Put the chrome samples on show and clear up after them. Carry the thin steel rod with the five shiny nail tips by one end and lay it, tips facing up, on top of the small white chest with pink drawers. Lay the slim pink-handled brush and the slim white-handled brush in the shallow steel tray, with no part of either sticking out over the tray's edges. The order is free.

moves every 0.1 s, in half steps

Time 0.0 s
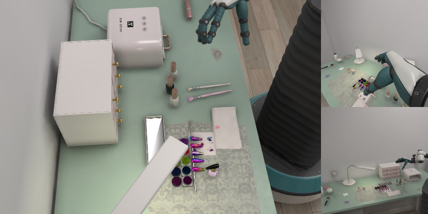C557 R540669407495567426412463472096t515488623i521606624m504606625r487607622l472604602e556664527

R503498497
Rm500498500
Ri498500500m500481499r500489501l500498501
Ri496500500m500456485r500458494l502476507
Ri495500500m502444462r502436467l506446496
Rm502457456r503448447l507438468
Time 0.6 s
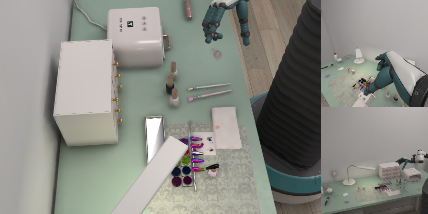C557 R540669407495567426412463472077t515488623i517605624m505553601r488551604l476565606e556664527

Ri498500500m502481468r502476454l504461454
Rm501495486r501496475l502487462
Rm500499494r500500493l500501483
Rt500501500i499499500m500500495r500500497l501500495
R499498499499500499500t500511501i499489501l501500498
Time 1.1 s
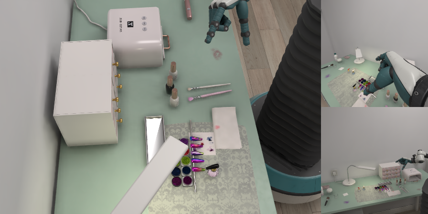C557 R540669407495567426412463472070t515489623i515604624m506543575r490540567l479539561e556665527

R496498498495502494500t500512501r500500499
R492498500491504487500t500514499i500485496l500500499
R486500502487508482500t500512494i500487489
R481500503484508479500t500513486i501486483
R481502503481508476500t500511485i501489487
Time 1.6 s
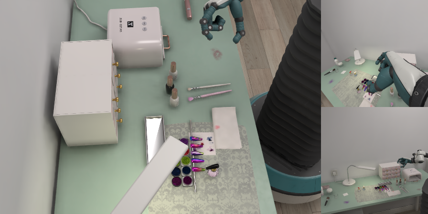C557 R536669407500558419406473480035t515511615i515580611m506544574r490540566l479539560e555660530

R480500502481508476500t501511488i502490493
R481500503481508476500t501512494i501490498
R484500503484506479500i501489500
R486500502487506482500t501511499i500495500
R490498501491504487500i501495500
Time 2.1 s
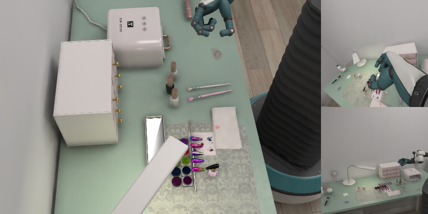C557 R532669408505546411401488488015t517525607i517567608m506544574r490540566l479539560e554653533

R493498501493502490500t500500499i501496498m500500499r500501499l500500499
R497498500495502494500t500498500i500498500m501500500l501500500
Rt501499500i500499500m500500501
R503496497500500500500t501502501m500500501
Rt501504498i501495498m500500499l500500499
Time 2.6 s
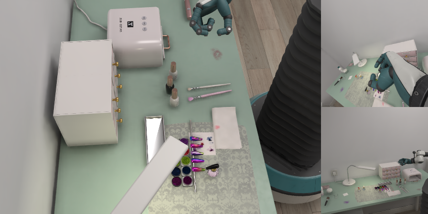C557 R531669409506542409401493490011t518528607i518564608m506543575r490541566l479539560e553651533

Rt499500500i500499500m500500499l499500500
R502498496t500501500i500501500m500501500l499500500
R500498494497500494500m500500501r500500501l500500501
R499496490489502485500l501500500
R499492484482504473500
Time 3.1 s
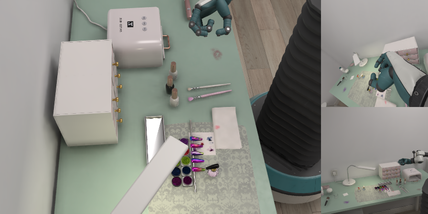C557 R531669408508537408400500491009t518530606i518564607m506544574r490541566l479539560e554652533

R498490480474504462500
R496486477466504453500
R493480474458506444500
R489474472451506434500
R480468472443508425500
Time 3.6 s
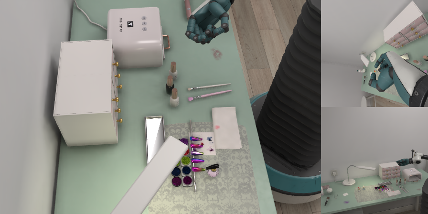C557 R528662401512495401412546487009t518530606i518564607m506543574r490541566l479539559e557663529

R470462473437508417500
R462458478428508411500
R447460486422508404500
R435464494415510399500
R423476501410510393500
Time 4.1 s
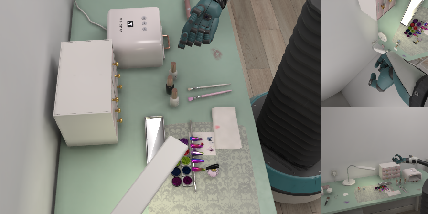C557 R513651399471436429468577444009t518530606i518564607m506543574r490541566l479539559e564681517

R417492510408510394500
R410514516403510391500
R414538518402512394500
R420564515402514394500
R433588509405516397500
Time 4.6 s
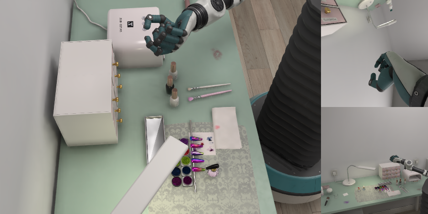C557 R489659405412455483509519402009t518530606i518564607m506543574r490541566l479539559e574695497

R446608500406518399500
R465622488410520403500
R487632479417522410500
R507634469425522417500
R523630460434522420500
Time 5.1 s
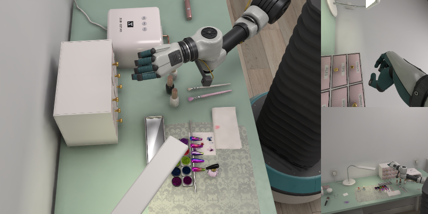C557 R481699401410544505469444424009t518530606i518564607m506543574r490541566l479539559e586701475

R538618455443522427500
R546608453451520434500
R549588456462518446500
R549572462470516454500
R543554467476514465500
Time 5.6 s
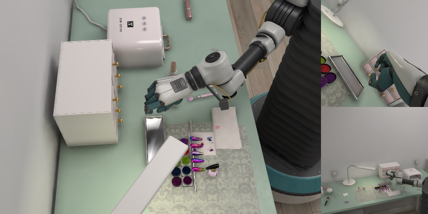C557 R493725390442581493430446453009t518530606i518564607m506543574r490541566l479539559e594700460

R532536476483510475500
R521520487491506484500
R510506496
hold
hold
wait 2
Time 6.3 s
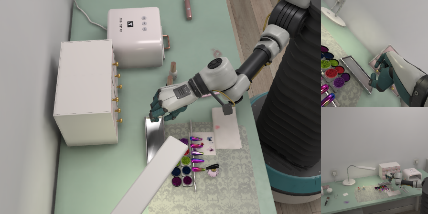C557 R498731386453587489421452460009t518530606i518564607m506543574r490541566l479539559e596700457

R503492500
R503490500
hold
hold
R504498499
R510500499499504496500
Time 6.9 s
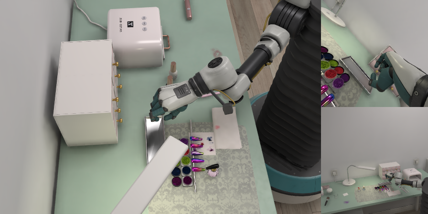C557 R498730386453587489422452460009t518530606i518564607m506543574r490541566l479539559e597700457

R517502501499508490500
R525504501500514482500
R533508500500520476500
R537510499500522473500
R540512499500522470500
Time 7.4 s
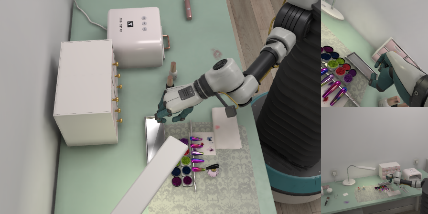C557 R505733387467594494410467472009t518530606i518564607m506543574r490541566l479539559e600699452

R540512502500522470500
R540512502500522470500
R538512501500522470500
R540514499502522472500
R535520501501520475500
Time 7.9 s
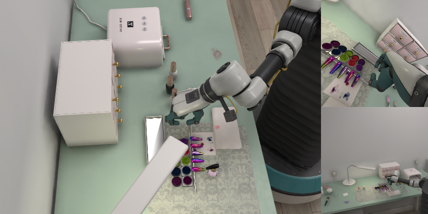C557 R516738387493600498401493492009t518530606i518564607m506543574r490541566l479539559e601696446

R533526500501516480500
R524530503501508489500
R517528501
R508516500
R504504499500500500500
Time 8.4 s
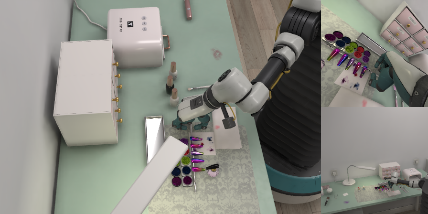C557 R521745387502600498400502499009t518530606i518564607m506543574r490541566l479539559e602695445

hold
hold
R501506501
R501516501500500503500
R501520501
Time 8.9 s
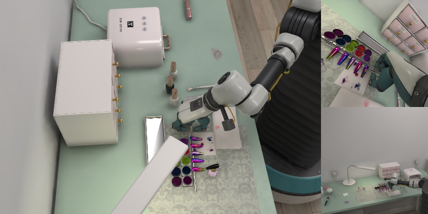C557 R521748387502600498400502499009t518530606i518564607m506543574r490541566l479539559e601695446

R503512500
R503504500
R503500500
hold
Rt500505500i500496501
hold
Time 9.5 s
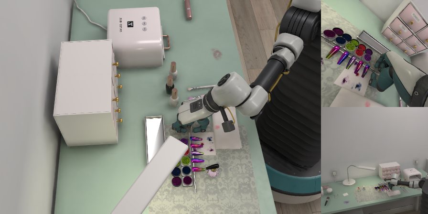C557 R521749387501600498400501499006t518532606i518563607m506543574r490541566l479539559e601696446

Ri500496501
Ri501495500
Rt500501500
Rt500501500i501495500
Rt500502500i500496501
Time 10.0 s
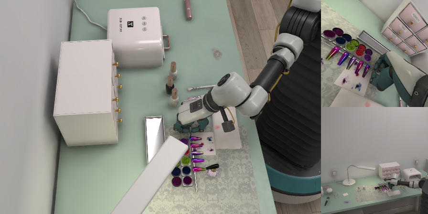C557 R521749387501600498400501499000t518535606i519557607m506543574r490541566l479539559e601696446

Rt500503500i500496501
Rt500503500i500496501
Rt499500500i500500501
Rt500501499i500497499m500500499r500500499
Rt501504497i501495497m500500497r500500497l500500498
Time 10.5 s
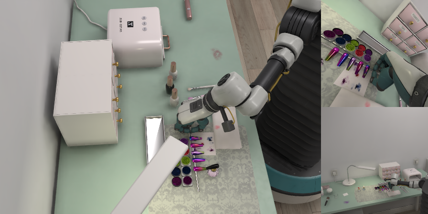C557 R521749387501600498400501499000t517537607i519553608m507543574r490541566l479539559e601696446

R504500502500500500500t501504498i501495498
R505494506497500500500t501504498m500500497r500500497l501500497
R504488510493500501500t500505498i501495498m500500497r500500497
R501480513489500499500i501495497m500500497r500500497l501501497
R501476513486500499500m500500497r500500497
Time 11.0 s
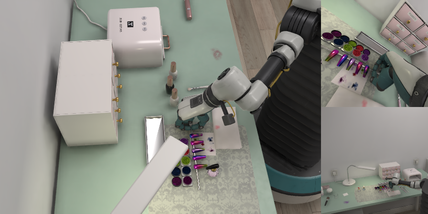C557 R521746389501600492400501499000t518537606i520553608m507543569r490540561l479539555e603697448

R499468514482500500500
R498462515479500500500m500500497r500500497l500500498
R494454511482500500500
R491448508486500499500m500500497r500501497l500500498
R493454504489500499500
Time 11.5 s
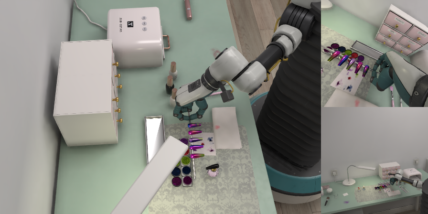C557 R519736391501597476400501499000t518537606i520553608m507544565r490541558l479540552e604700454

R496466504492500500500
R500482503m500501498r499501499l500501499
hold
hold
Rr500501499l500501499
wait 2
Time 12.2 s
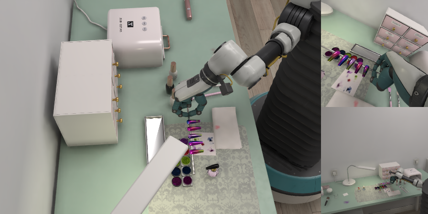C557 R518733391502597474400501499000t518537606i520553608m507544563r490543556l478542551e603700455

hold
hold
R501498499
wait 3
R488484508500500508500
R474472516502500517500
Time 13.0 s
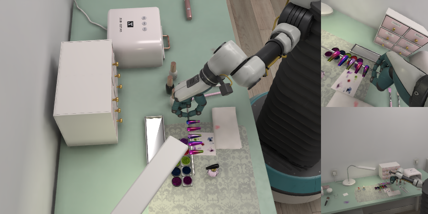C557 R517732392500597474400499499000t518537606i520553608m507544563r490543556l478542551e603701456

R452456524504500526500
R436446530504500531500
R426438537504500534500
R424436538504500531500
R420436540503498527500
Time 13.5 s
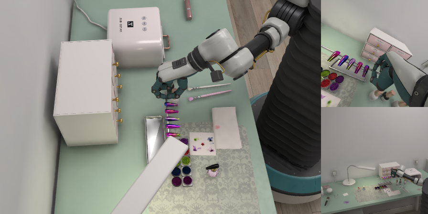C557 R499719400475594478404474498000t518537606i520553608m507544563r490543556l478542551e595701461

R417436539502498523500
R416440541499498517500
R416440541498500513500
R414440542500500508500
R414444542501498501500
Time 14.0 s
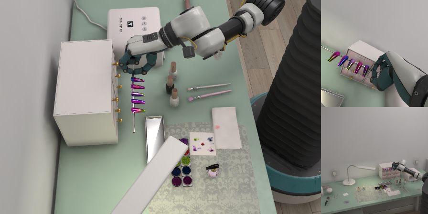C557 R476704411462590477408460497000t517537606i520553608m507544563r490543556l478542551e577696469

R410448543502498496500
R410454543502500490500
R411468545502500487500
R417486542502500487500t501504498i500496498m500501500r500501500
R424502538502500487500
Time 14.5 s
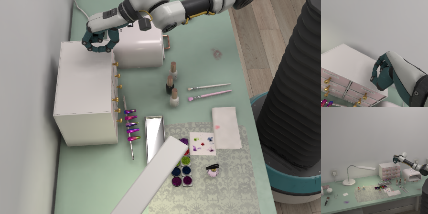C557 R452696422470593478405469495000t517539605i520550607m507545563r490543556l478542551e557681472

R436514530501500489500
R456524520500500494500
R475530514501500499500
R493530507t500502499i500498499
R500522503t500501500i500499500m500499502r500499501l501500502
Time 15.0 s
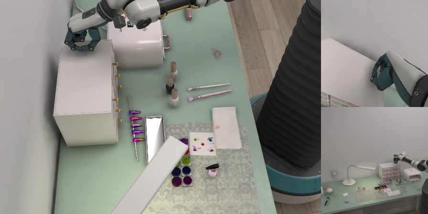C557 R441703428476595479403474495000t517539605i519550607m507545563r490543556l478542551e551673469

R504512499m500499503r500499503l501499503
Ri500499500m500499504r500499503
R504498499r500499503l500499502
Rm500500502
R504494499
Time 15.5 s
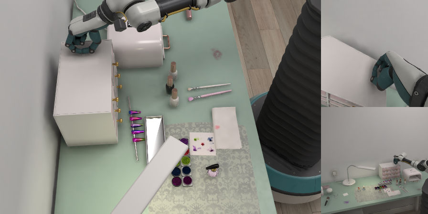C557 R441705428476595479404474495000t517539606i519551608m507544567r490542560l478540554e551673468

R507478499t500495505i499506506m500500502r500499502l500500502
R513458499t499478515i497521513m500498504r500498503l500500503
R537448496499502501500t498470516i495535515m500499504r500498504l500500503
R567454491496504504500t498473511i497529509m499500506
R594470485495504507500t499483504i499519503r500500502l500500502
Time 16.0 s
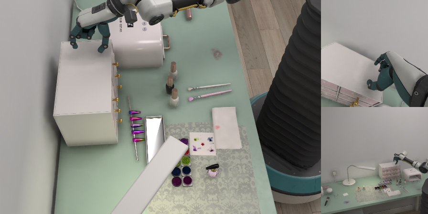C557 R448696426474594478404473497035t515512622i515582623m507543572r490539564l478540557e554678473

R610480482495504507500r500500502
R614488481494506508500
R615492478495506507500t500498500r500501501l501499501
R609510475l501499501
R598532471502502496500
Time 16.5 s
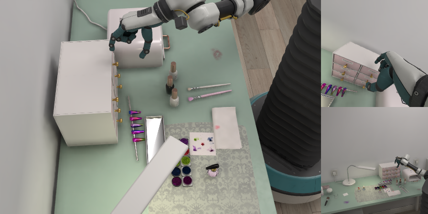C557 R478696420468592476406467502047t515504623i515589624m506544575r490540566l479539559e571694478

R568566471508500488500
R537590472515498481500
R510600475518496478500
R498596477517496477500
R495588483515496478500
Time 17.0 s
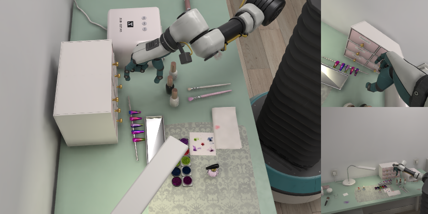C557 R485720414485598488401485497047t515504623i515589624m506544575r490540566l479539559e579697469

R492574488514498482500
R492570491511498485500
R492564494509498486500
R493550495508500488500
R495534497506500492500
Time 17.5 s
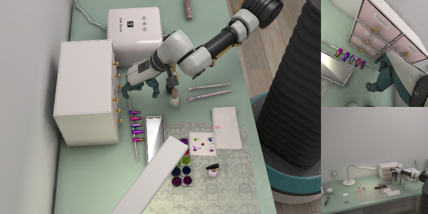C557 R483737412499600497400499495047t515504623i515589624m506544575r490540566l479539559e575692461

R499516499
R501502501501500499500
hold
hold
R497506500
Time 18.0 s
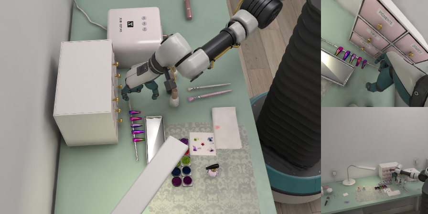C557 R483739413500600498400500494047t515504623i515589624m506544575r490540566l479539559e574691460

R494516500
R494520500
R500518500
R506512500
R508504500
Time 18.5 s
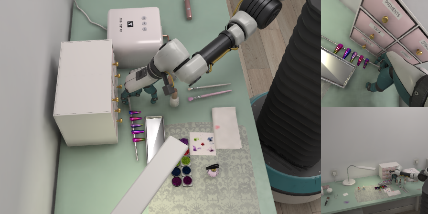C557 R482744413500600499400500495047t515504623i515589624m506544575r490540566l479539559e574690459

R511498501
R517496501
R520496501
R523496501
R523496501
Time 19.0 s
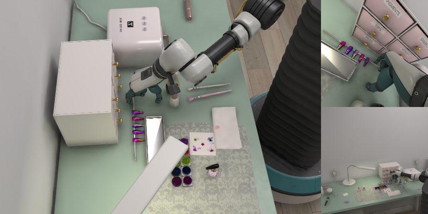C557 R486744413500600498400500495048t515504623i515589624m506544575r490540566l479539559e577693461

R520496501
R517498501
R513498499
R508496500
Rt500502498
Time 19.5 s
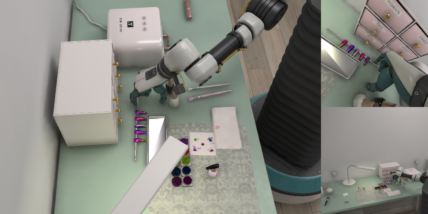C557 R489744413500600498400500495048t515504623i515590624m506544575r490540566l479539559e579695462

R497494500500502500500t500503500i500497500m500500499
R490490498500506500500t500507501i500492500m501500497r500500498l500500498
R489490497500508500500t500507502i500491500r500500497
R489492497499506501500t500505501i500495500m500500497l501500497
R490496498499506501500t500496499i500503496m500500502r500500502l500500502
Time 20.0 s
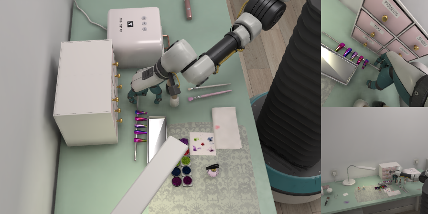C557 R486744412500600498400500499036t515512624i515581623m506544571r490540563l479539557e577693460

R490496498500506500500t500499492i501497484
R493496498500506500500t501505483
R493496498t501507493i500501502l501500500
R493498498501504501500t499499497i500500498l501500500
R493496498501506501500t499502495i500497496
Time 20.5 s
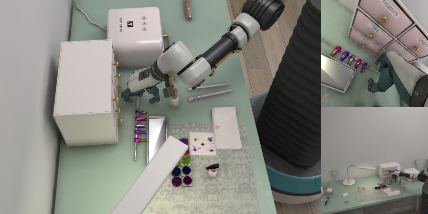C557 R483744412500600498400500504033t516514614i516579613m506544574r490540566l479539559e575691457

R495496497t499502497i500496496
R495498497500504500500t500503498i500500502m500500499r500500499l500500499
R493498498500504500500t501501497i501498498m499500500r499500500l499500500
R493498498500504500500t502508496i502492496
R494500500500506500500m500500501
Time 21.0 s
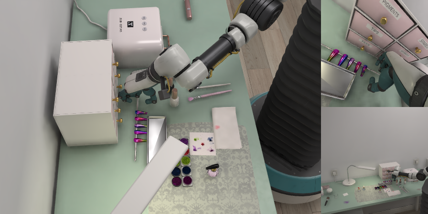C557 R481744411500600498400500508023t517520607i517572608m506544574r490540566l478539560e573688455

R494500500t501510499i501489500
R496502498500504500500t501508500i500495500l501500500
R496502498i500495500r501500500
Rt499495500i500498499
Rt499497499i501495498m500500497r500500498l500500498
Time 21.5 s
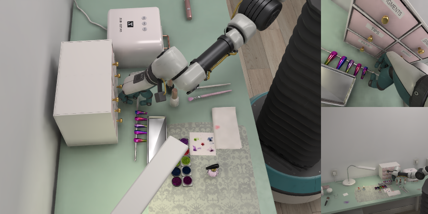C557 R479746411500600498401500511012t517527607i518564607m506544574r490540566l479539560e571686453

Rt500501500i500499500m500500499r499500500l500499500
Rt501503500m500500501r500500501
Rt501504500m500500502r500500501l500500501
R501498501t500501499i500498499m500500501
R501506501499490501500i500499500
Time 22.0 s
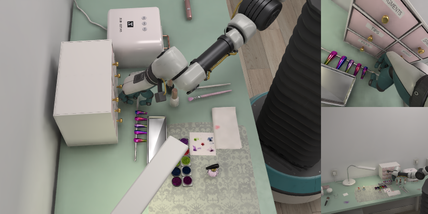C557 R479746411500600498400500510009t518530606i518563607m506543574r490540566l478539560e571686453

R501516501499482501500t500502499i501497499m500500498r500500498l501500499
R503518503500486500500t500501501i500501501m500501500r500501500l501500500
R503512500500494500500r500500501
Rm500500501r500500501
hold
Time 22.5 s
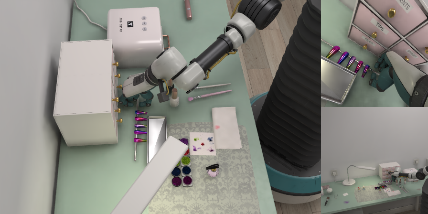C557 R479749411499600498400499501007t517531606i518563607m506544574r490540566l479539560e571687454

Rt500505500i500496501
hold
Ri500495500
Ri500495500
Rt500501500
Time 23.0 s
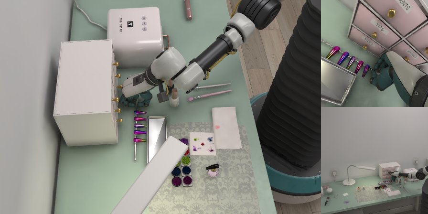C557 R479749411499600498400499501000t517536606i518557607m506543574r490540566l479539560e571687454

R507502502t500501500i500496500
Rt500497500i500496500
Ri500496500
Rt500498500i500498500
Rt500503499r500500499
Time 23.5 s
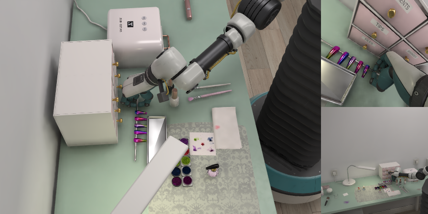C557 R479749411499600498400499501000t517534606i519553607m506543574r490540566l479539560e571687454

Rt501506498i501498498m500500497r500500497l500500497
Rt501506498i501497498
Rt500503499i500498499m500500497r500500497
R506494500497500500500t500503499i500497499m500500497r500500497l501501497
R506488500494500500500t500504499m500500497r500500497
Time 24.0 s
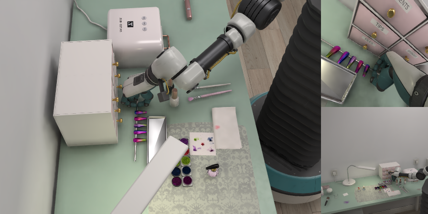C557 R479749411500600497400500501000t517537605i519553607m507544570r490540562l479540556e571687455

R504482502490500501500i501496498m500500497r500500497
R501476501487500501500m500500497r500500497l500500498
R503472500483500499500
R506466500480500499500i501495497m500500497r500501497l500500498
R511462501482500500500
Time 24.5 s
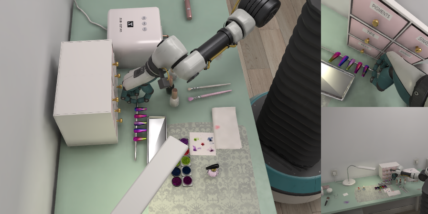C557 R480743410500598483400500501000t517537606i519553607m507544565r490540558l479540553e573691461

R514460501484500501500
R514462501487500501500m500501498r499501499l500501499
R513470499489500499500
R508482500
Rt501504498m500501499r500502499l500501499
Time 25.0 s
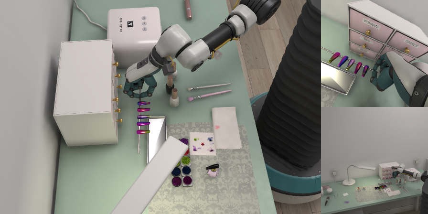C557 R482736410500596474400500502000t517537606i520553607m507545563r490541557l478541552e575694467

hold
hold
R503484503500500503500
R504470504500498506500
R504454510498498507500
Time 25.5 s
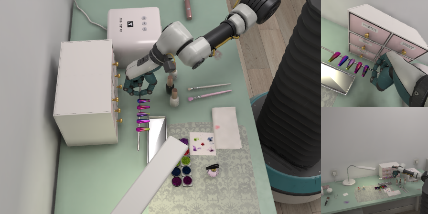C557 R482733411498596474400498501000t518537606i520553607m507545563r490543556l478542551e575694468

R505444514497498508500
R503432519498498510500
R502426517499498511500
R496424517499498511500
R492426515498498510500
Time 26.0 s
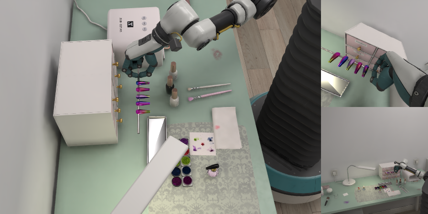C557 R481715415489595472401488499000t518537606i520553607m507545563r490543556l478542551e574695474

R486424515498498510500
R481426517500498508500
R471432518500498508500
R462440518500498508500
R449454518500498508500
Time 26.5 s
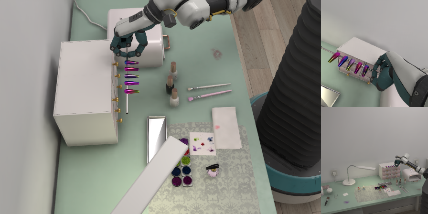C557 R473698420482594471402480497000t518537606i520553607m507545563r490543556l478542551e567691478

R439470519500498506500
R432484518500498506500
R432492518500500506500
R432498518
R435500515498500504500
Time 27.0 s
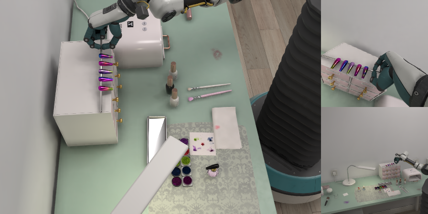C557 R454696424479593471403477497000t518537606i520553607m507545563r490543556l478542551e557682477

R443502514
R451504511501500504500
R460510509503500503500
R468518507504500502500
R480520505504500502500
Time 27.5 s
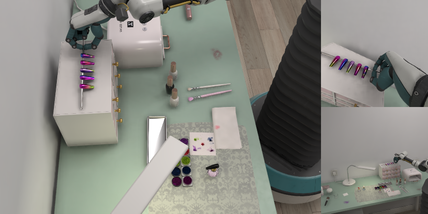C557 R442700427478593472403476496000t518537606i520553607m507545563r490543556l478542551e551674472

R489520502504500502500
R496518501
R500516500
hold
hold
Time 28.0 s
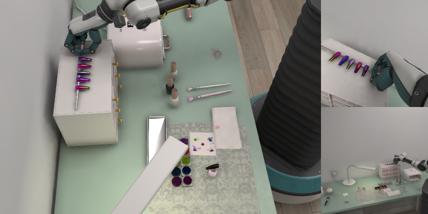C557 R441705427477594473403475495000t518537606i520553607m507545563r490543556l478542551e551673470

R504498502
hold
Rt500503499i500496498
Rt500501499i500499499
Rt500499500i500501500
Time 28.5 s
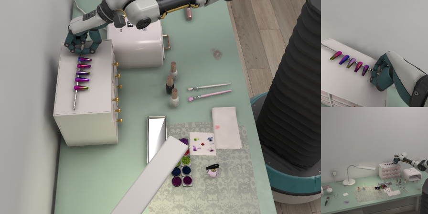C557 R441705427477594473403475495000t518537606i519553607m507545563r490543556l478542551e551673470

Rt500496500i500503500
R503498500t500494502i500505500
Rt499492501i499508500m500499505r500498503l500498504
Rt499491501m500498507r500497504l500499503
Rt499492501m500499508r500498506l501498506
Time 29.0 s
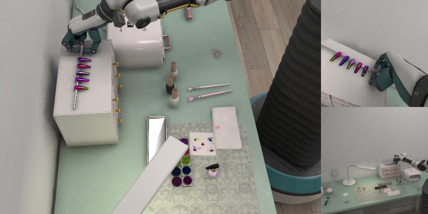C557 R440704427477594473403475495005t518533605i519561607m507544567r490541558l478540553e551673470

R506500500501500501500m500499507
R508484500t499495501r500500502l500500503
R514466501501498504500t498495501r500500502l500500502
R534458499501490513500t499499501m500500501r500500502l500500502
R561466499500480521500t500504500
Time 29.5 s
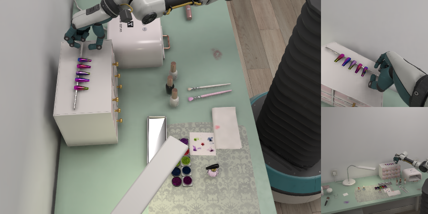C557 R445699427473593473405470491011t517526607i518562607m507543574r490541564l478539558e552676474

R578476497501474526500t501506499r500500502
R584480498503472527500r500500502l501500501
R584484498503472527500t500502500
R584488498504470526500
R582492496506470524500
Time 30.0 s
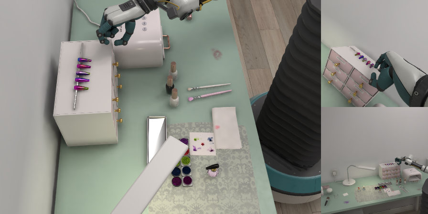C557 R465695427459586468420450467006t517532606i518562607m507543574r490541566l479539560e564688496

R582496496507468523500
R580500496512468522500
R574504498515468519500
R574508498516468518500
R572510500516470515500
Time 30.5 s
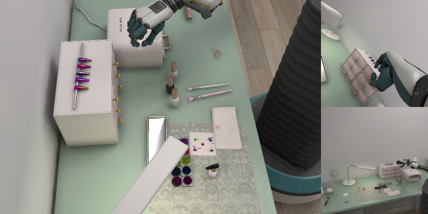C557 R485696426453581466444443441006t517532607i518562607m507543574r490541566l479539560e573690513

R569514500518470514500
R567516499520470514500
R567516499522470513500
R567518499523470511500
R564520499523470511500
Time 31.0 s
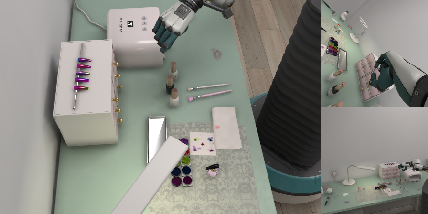C557 R503701426452582469469451418006t517532607i518562607m507543574r490541566l479539560e578687524

R564524499522470510500
R564526499524470508500
R562528498525472507500
R562532498527472506500
R561534499528472504500
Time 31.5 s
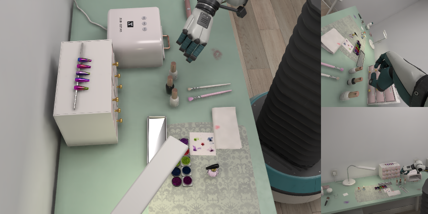C557 R517709427453584475493468406006t517532607i518562607m507543574r490541566l479539560e583688528

R558540499528474502500
R552544499528478499500
R545544500527482497500
R537538499523486496500
R528528499519488497500
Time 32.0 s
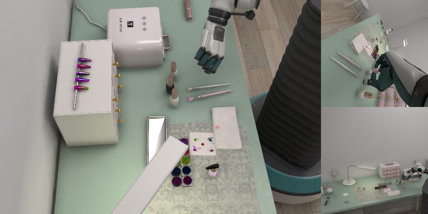C557 R531721427458590488513493401006t517532607i518562607m507543574r490541566l479539560e592696519

R518518500513492496500
R510508499507496499500
hold
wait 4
R500498497
hold
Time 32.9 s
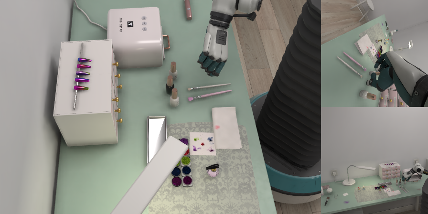C557 R533723428458590491515497401006t517532607i518562607m507543574r490541566l479539560e594699515

hold
hold
R503502497
R503514497501500499500e496514501
R501532499e491530505
R501548499e494542508
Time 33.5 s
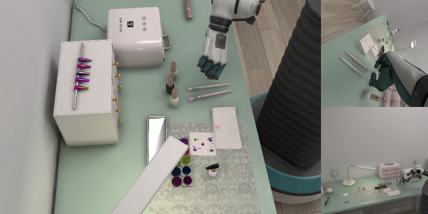C557 R533729428459591492515498401006t517532607i518562607m507543574r490541566l479539560e594702515

R501554499e498544507
R501548499e497540505
R501540499e493538507
R501536499e490536509
R501536499e490536509
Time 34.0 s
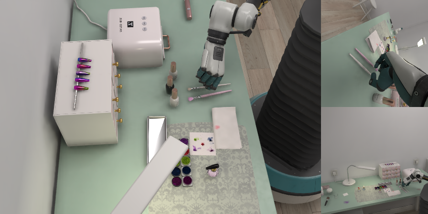C557 R533740428459591491515498401006t517532607i518562607m507543574r490541566l479539560e594713516

R501534499e488534511
R500522497e482530513
Re484518512
hold
hold
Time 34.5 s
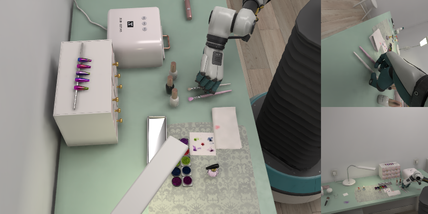C557 R533745427459591491515497401006t517532607i518562607m507543574r490541566l479539560e591720518

hold
hold
R494502500497500500500
R487504501494498500500
R490508501
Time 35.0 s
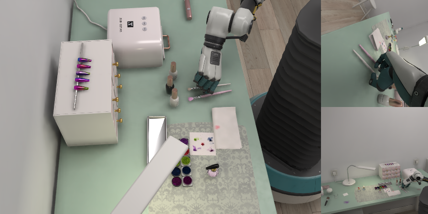C557 R531746427459591489516496401006t517532607i518562607m507543574r490541566l479539560e589718520

R499512501
R501514499
R501510499
R501508499
Ri499501501
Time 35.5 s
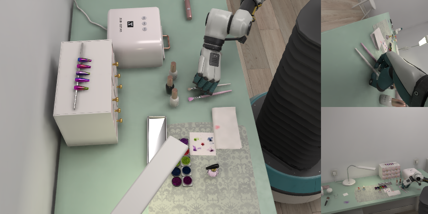C557 R531748427459590488516494402006t517532606i518562607m507543574r490541566l479539560e590718520

Rt500504500i500497501
R500506500503500500500
Rt500504500i500496501
Rt501503500i501496501
Ri501496501
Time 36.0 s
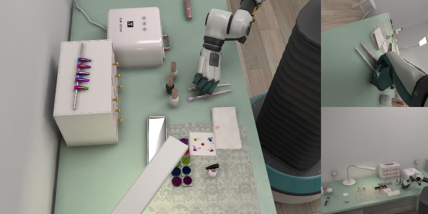C557 R531748427459590488517494402000t517536606i519557607m507543574r490541566l479539560e590718520

Ri501496500
Rt500496500i500495500
Rt500498500i499500500
Rt501501499i500499499m500500499r500500499l500500499
Rt501504499i501498499m500500497r500500497l500500497
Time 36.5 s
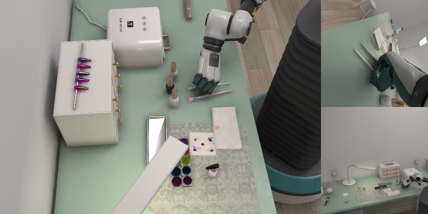C557 R531748427459590488516495401000t517536605i519555606m507543573r490541565l479539559e590718519

hold
R503496500m500500497r500500497
R503490500m500500497r500500497l501500498
R503482500499500501500i500497499m500500497l501501498
R501474499494502503500m500500497r500500497l500501498
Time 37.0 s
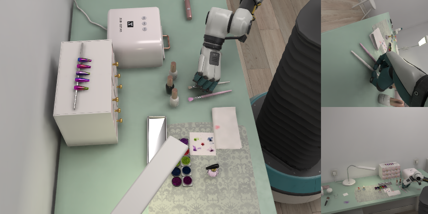C557 R531747428459590488516495401000t518536606i520554607m507543569r490540561l479540556e589717521

R501468499491502505500t500502499i499498499m500501498r500501498l500501498
R501466499488504505500l500500499
R503470500488504505500i500499500r500501500
R503476500490502504500t500501500m500500501l500500501
R501486499r500500501
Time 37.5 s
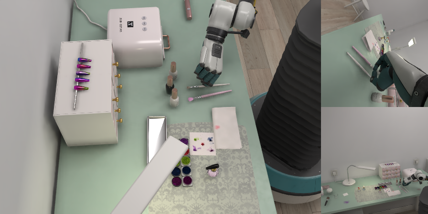C557 R531739428455587481514486402000t518538605i519553607m507544567r490541560l479540554e586712528

Rt500503501i500498501m499499508r500499507l500499506
Rt500504501r500499506
hold
Rt500500499l500500501
Rt500503498i501496497m500501499r500500499l500500499
Rt500502499i501496498m500500497r500500497l501500497
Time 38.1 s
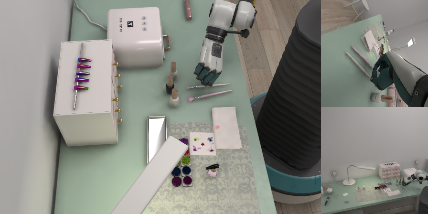C557 R531739427455587481514486402000t517540606i519552609m506543574r490540566l478539560e586711528

Rt500502499r500500498l501500498
R501500499503500495500t500499499i500501499m500500499
R503504500506500489500t500495500i499507500m500500502r500500501l500500501
R501508499509500484500t500492500i498511500r500500502l500500502
R501510499511500479500
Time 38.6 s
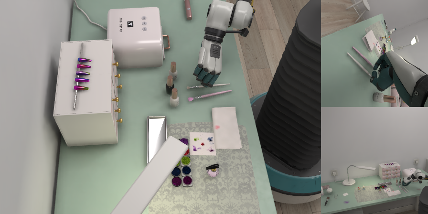C557 R531740428460590483513488402000t517538606i519555607m506543573r490540564l479539558e583711527

R501510499513500478500m500501501r500500502
R501510499511500479500
R501512499509500484500
R503512500506500489500
R503512500503500495500
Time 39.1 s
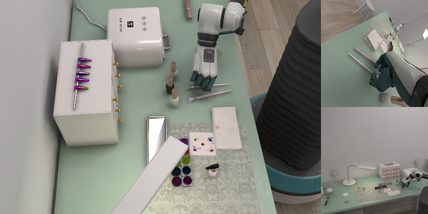C557 R532745428477597493512495401006t517532606i518562608m506544574r490540566l479539560e579712522

R501512499
R501514499501500499500
R501514499
R501512499
R503510500
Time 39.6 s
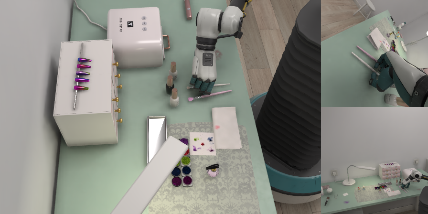C557 R532749428478597493512496401006t517532606i518562608m506544574r490540566l479539560e581714520

hold
hold
Rt501499501
Rt501504501i501496501
hold
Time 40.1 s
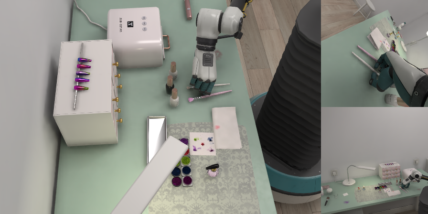C557 R532749428478597493512496401004t517533606i518561608m506544574r490540566l479539560e581715520

R501504501i501495500
Rt500503500i500495500
Ri500496500
Rt500496501i500496501
Ri500496501
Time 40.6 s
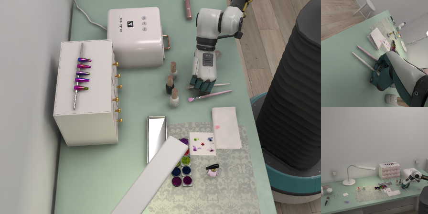C557 R532749428478597493512496401000t517537606i519556607m506544574r490540566l479539560e581714520

Rt500499500i500499500r500500499
R501504501t500504499i500498499m500500497r500500497l500500498
hold
Rt501504499m500500497r500500497l501500497
Rm500500497r500500497
Rm500500497l501500498
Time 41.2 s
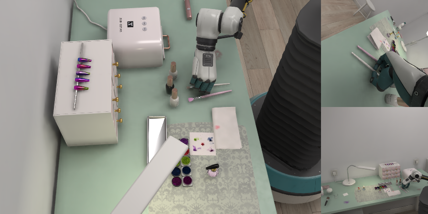C557 R532749428478597493512496401000t517536606i519554607m506544571r491540563l479539557e581714520

Rm500500497r500500497l500500498
hold
R501502501i501497499m500500497r499501497l500500498
R501498501
R503492500
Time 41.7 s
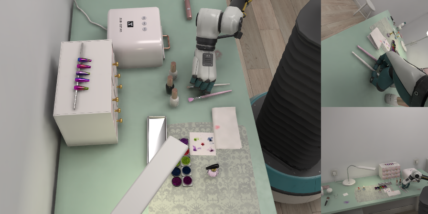C557 R532749428478597493512496401000t518536606i519554607m506544566r490541559l479540554e581714520

R503488500m500501498r500501499l500501499
R501480499t500502499i500498499m500500499
R501474499m500500501r500501500l500501500
R501466499r500500501
R501460499m500500502r500500502l500500501
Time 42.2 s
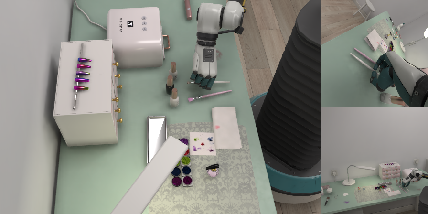C557 R532743428478597494512496401000t518536606i519554607m506544566r490541559l478541553e578711522

R501466499m500500502
R501480499
hold
hold
hold
R498488491497506503500
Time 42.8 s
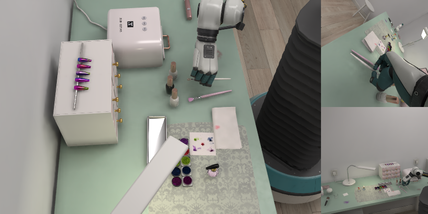C557 R532739428478597493512496401000t518536606i519554607m506544568r490541560l478541554e574708524

R492476485493512504500
R486460478490520507500
R480450472488526508500
R478444466487532509500
R476442465487534509500
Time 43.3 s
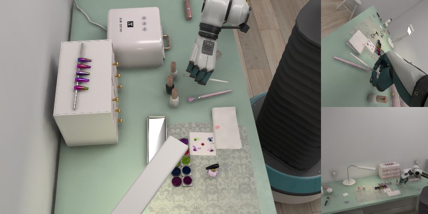C557 R528731423472596490496488401000t518536606i519554607m506544568r490541560l478541554e578715515

R475448463487534509500
R474458465487534506500
R475472466487534504500
R475480466489536502500i500497499
R475490463490536501500t500503499m500500499r500500499
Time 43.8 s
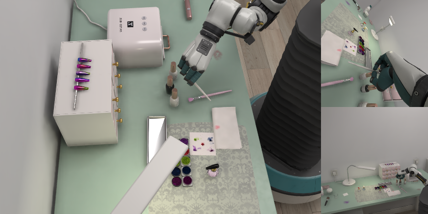C557 R519720413464592489463475410000t518537606i519554607m506544568r490541560l478541554e588727488

R475498463490536498500i500496498m500500498l501500499
R475508463489536497500i501496498r500501498
R474512465490534495500t500504499m500500498
R475516466492534494500l500501499
R475518466492536494500
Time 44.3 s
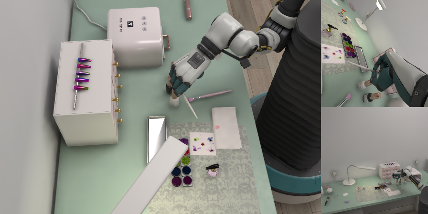C557 R512723404465593492436470429000t518537606i519554608m506544565r490542558l479541553e596727466

R476520465493536493500
R476518465495536491500
R478518466498534489500t500503499
R478518469499534487500t500502499i500497498m500500501l500499501
R478516469499534487500m500500502r500499501
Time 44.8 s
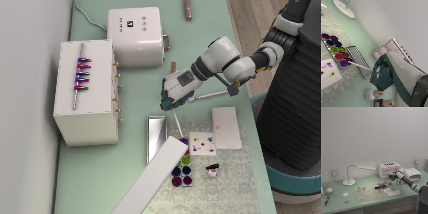C557 R506729396472596498416474452000t518537607i519554608m506544565r490542558l478542553e595723451

R479516471501532486500r500499502l501499502
R480516469501532483500m500500502
R480516472502532482500
R480514472505532482500
R482516473505530482500
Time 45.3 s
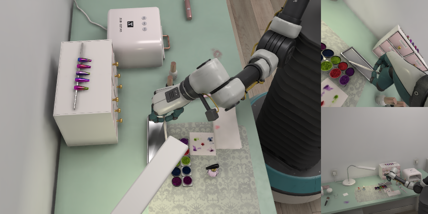C557 R500735388489599507402491482000t517537607i519554608m506544567r490541560l479540554e586713439

R484520476502526485500
R487526482502520487500
R493530490502512493500
R499526499
R501516501
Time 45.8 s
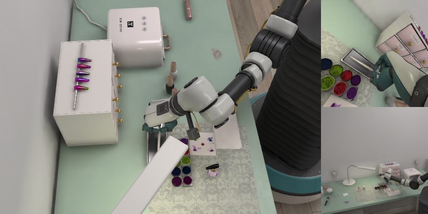C557 R497741384500600510400500498000t518537607i519553608m506544567r490541560l479540554e580707434

hold
hold
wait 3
R504496502
hold
hold
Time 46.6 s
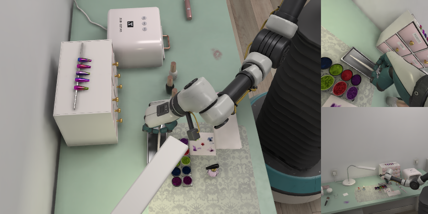C557 R497743384500600509400500497000t518537607i519553608m506544567r490541560l479540554e580707434

hold
R501500501487496498500
R501504504476492494500
R501506507476492494500
R501506504480492496500
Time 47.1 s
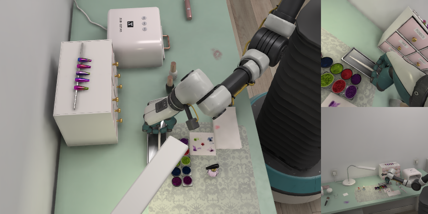C557 R497745384503600495400503492000t518537607i519553608m506544567r490541560l479540554e580711439

R503506500486496496500
R503504500492498500500i501498499
R503502500t500501500i500499500
Rt500499500i500501500
R501494499500500500500t500496500i499503500
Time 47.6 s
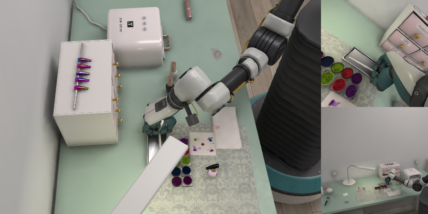C557 R497746384504599490400503491000t517536607i519554608m506544567r490541560l479540554e581713442

Rt500494500i499505499
R503496500t500496500i499507500m500500502r500500502l500500502
Rt500499500m500499504r500499504
Rr500499505l500500503
R503492500m500499503r500499503
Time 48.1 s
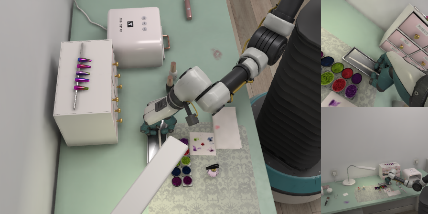C557 R497746384504599490400503491005t517533606i518561608m506543571r490540564l479540557e581713442

R504478502500498500500m500500502r500500502l500500502
R510462502501494501500t500498500i500502500m500500502
R521464505500484506500l500499501
R533476510501472510500i500501500m500501502r500500501
R540488515502466511500l500499501
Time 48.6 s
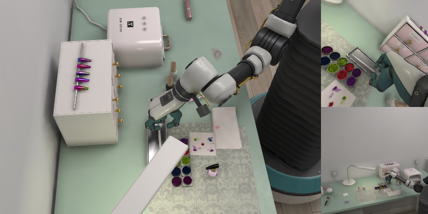C557 R502740386500600491403498476007t517531606i518563608m507543574r490540566l478539559e583715444

R540488515502464511500
R539490516501462510500
R539492516501462513500
R537494518501464513500
R536494519502464511500
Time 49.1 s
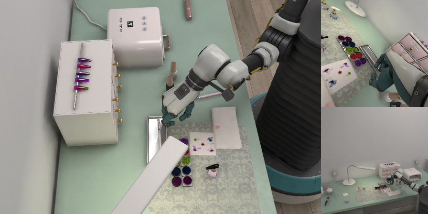C557 R511738390492599491417489445008t517531606i518563608m507544574r490540566l478539559e592722452

R533492522502462511500
R533494522502462511500
R533496522501464510500
R531496523501464510500
R531496526501464513500
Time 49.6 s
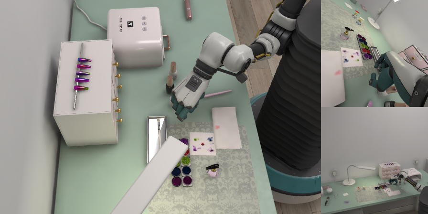C557 R519738396485598489442482421008t517531606i518563608m507544574r490540566l478539559e595727464

R530496527501464513500
R528498526501464510500
R527498527501462510500
R528498528502462511500
R527498530502464511500
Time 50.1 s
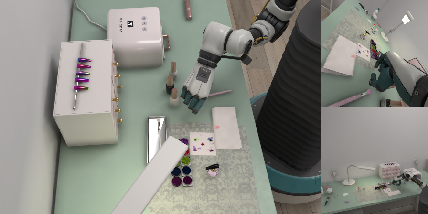C557 R526738403478596484474479406008t517531606i518563608m507544574r490540566l478539559e594728481

R525500531501464510500
R524502532501464510500
R522502534499464511500
R521502535501462513500
R519502536502462511500
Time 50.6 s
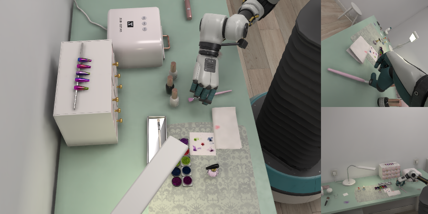C557 R531739412474594477509479403008t517531606i518563608m507544574r490540566l478539559e587724503

R519504534504466510500
R518514529505472506500
R516520521510480502500
R511522512513490499500
R507520505511498498500
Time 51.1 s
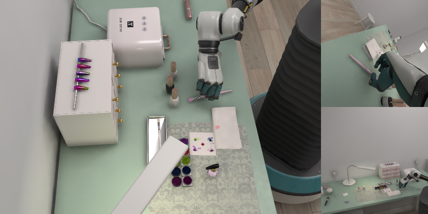C557 R534743418475595479528486405008t517531606i518563608m507544574r490540566l478539559e581718513

R503512500506500497500
hold
hold
hold
R503506503506506497500
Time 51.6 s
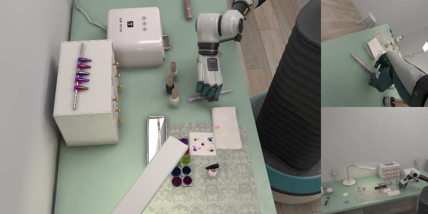C557 R534745418476595482527488404008t517531606i518563608m507544574r490540566l478539559e582719512

R500516506513508496500
R501518504510506496500
R501514501
hold
R501504499
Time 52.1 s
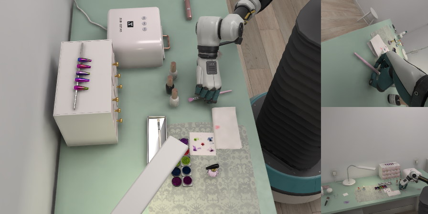C557 R534749419478597488523493403007t517531606i518563608m507544574r490540566l478539559e585721508

Rt500504501i500495500
R501502499
Ri501495500
Rt501502500i501495500
Rt501502500i501495500
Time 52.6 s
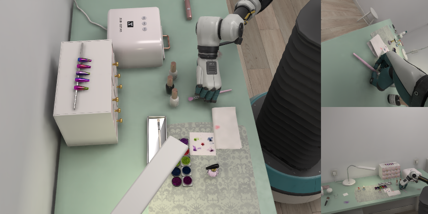C557 R534749419478597488523493403000t517535606i519557608m507544574r490540566l478539559e585721508

Ri500495500
Rt501498500i499500500
Rt501500499i500499499m500500498r500500499l501500499
Rt501502499i501498499m500500497r500500497l501500497
R501498501
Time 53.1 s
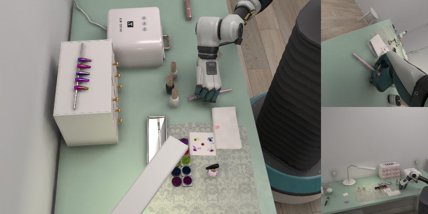C557 R534749419478597488523493403000t517535605i519555607m507544572r490540564l479539558e585721508

R501494501t500503500m500500497r500500497
R503488500i500497499m500500497r500500497l500500498
R501482499497500503500t500503499m500500497l500500498
R501476499493498504500t500502499i500497499m500500497r500500497l500500498
R503470500489498502500i500498499m500500497r499501498l500501499
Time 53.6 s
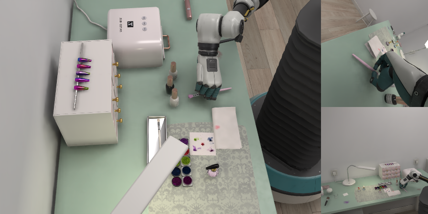C557 R534745419477596484524490403000t517536606i519555608m507544568r491540560l479539555e583720510

R503462500486498502500m500500499
R503460500487498504500
R501472499491498502500r500501500
hold
hold
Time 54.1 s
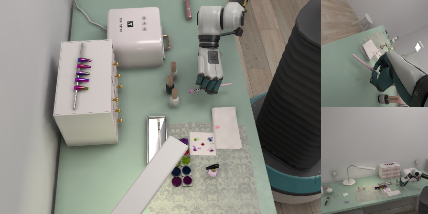C557 R534739419476594477525483405000t517536606i519555608m507544567r490541560l479540554e578714518

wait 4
R501500499
hold
hold
hold
R499478496497506503500
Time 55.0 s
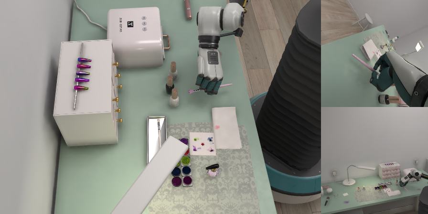C557 R534739419476594477525483405000t517536606i519555608m507544567r490541560l479540554e578714518

R495458491497514505500
R489438485494522508500
R484426479491528508500
R477436475493534507500
R472452472493536504500
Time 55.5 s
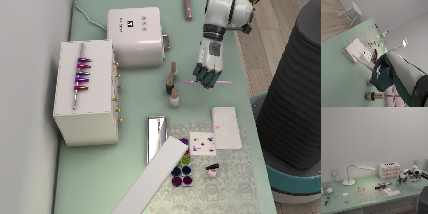C557 R530725415466591478506478403000t517536606i519555608m507544567r490541560l479540554e580719510

R469470469493538501500
R466482468494538500500
R466490468496538498500
R466494468496538498500
R466498468496538498500i500497499
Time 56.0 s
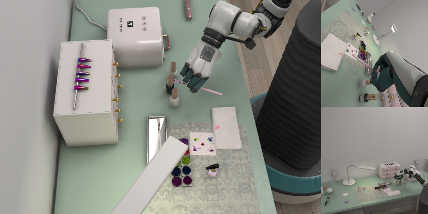C557 R520721407460591485473473408000t517536606i519555608m507544567r490541560l479540554e591728482

R465500467495538497500
R466502468496538496500t501503499m500500499r500500499l500500499
R466504468497538494500t501504499i501496498
R469506469497538494500m500501498r500501498l500501498
R470506470496536493500t500504498
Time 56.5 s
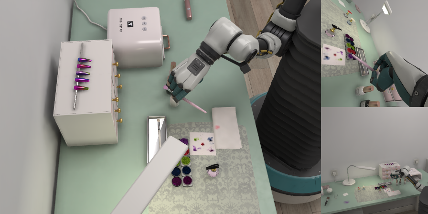C557 R511722399462592496442473423000t517536606i519554608m507544566r490541559l478540553e595726461

R472508472498536491500
R472510472499536490500
R472514472499536487500t500502499i500497499m500499501l501500501
R473516473499536487500r500499501l501499501
R476516476499536487500m500499502r500499502l501499502
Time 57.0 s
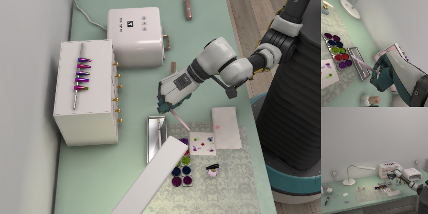C557 R503727392473596505418479447000t517536606i519554608m507544566r490542558l479541553e591720447

R477518475498536486500
R476518473499534484500
R476520476499534484500
R476520476499534484500
R479522476499532484500
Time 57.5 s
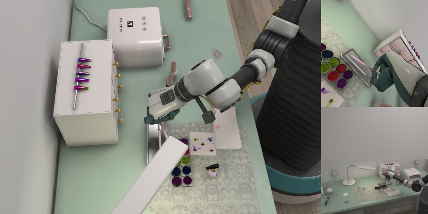C557 R497733386490599511403492476000t517536606i519554608m507544567r490541560l479540554e583710437

R481526479499528487500
R484532485499522490500
R491532492500512494500
R497526497
R503516500
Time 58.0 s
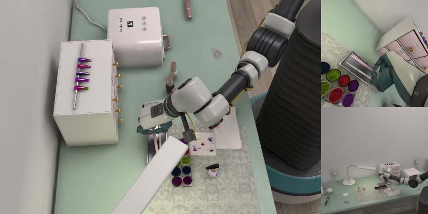C557 R493742382500599512400501492000t517536606i519554608m507544567r490541560l479540554e577703432

R503504500499500501500
hold
R503496500
R503498500
R503504500504504499500
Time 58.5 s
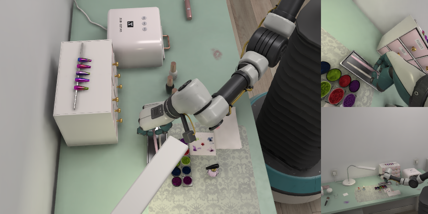C557 R493743382499599511400500493000t517536606i519554608m507544567r490541560l479540554e577704433

R503510503508508500500
R501510501507506502500
R503508500504504502500m500500501
Rt500501500i500499500m500500501
Rt500499500i500501500m500500499
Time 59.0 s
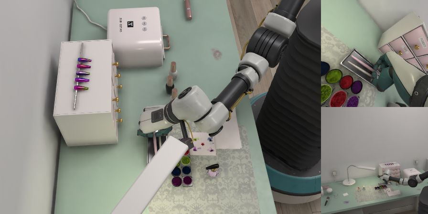C557 R493746382500599516400500497000t517535606i519554608m507544568r490541560l479540554e577702431

R501496501500500500500t500496500i500503500m500500499
Rt500494501i499505499
Rt500497500i499506500m500500501
Rt500500499
Rt500502499i499503500
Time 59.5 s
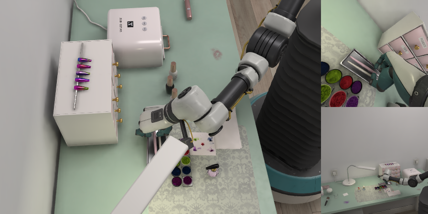C557 R493746383500599516400500497005t517532606i518560608m507544568r490541560l479540554e576702431

R503494500
R504476502i500502500
R505456503497498503500t500494500i499508500m500500502r500500502l500500502
R507440507491492511500t500491500i499511500m500500504l500499502
R508434515486488518500t500491500m500500505r500500503l500499504
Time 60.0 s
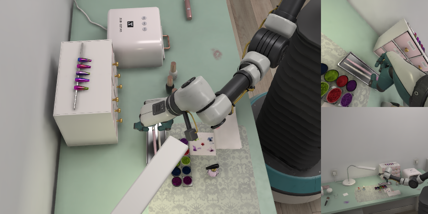C557 R493738383496599513400497495013t517528606i517568608m507543570r490541561l479540556e578704432

R507430523482484522500t500494501
R507430529479482524500i500501500m499500503r500500502
R508434536477482526500r500500502l500500502
R509436540477482526500t500499500
R510440544479482527500
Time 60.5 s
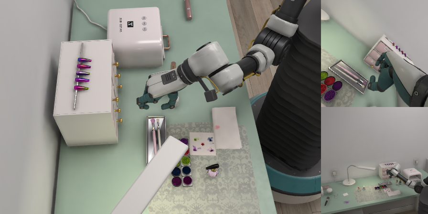C557 R494720391472595489406470481021t517522607i517572608m506543574r490541565l478539560e585716444

R512442546480484526500r500499501
R512450543482486522500
R509456537483488518500
R507468526488490514500
R505476517492492509500
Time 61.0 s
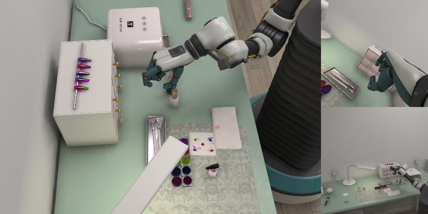C557 R495709400458587473416452476021t517522607i517572608m506543574r490540566l478539560e588724460

R505486509
R503492503499500501500
R503496500
hold
hold
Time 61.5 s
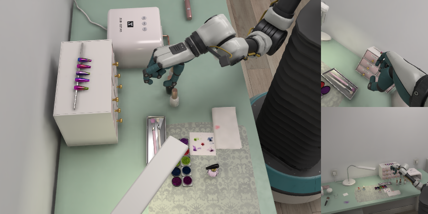C557 R496708401458586471416451476021t517522607i517572608m506543574r490540566l478539560e587724462

hold
hold
hold
hold
hold
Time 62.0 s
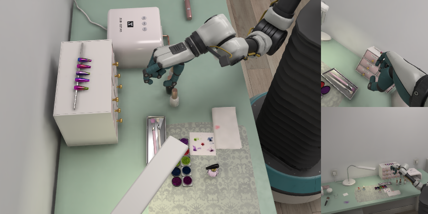C557 R496708401458586471416451476021t517522607i517572608m506543574r490540566l478539560e587724462

done
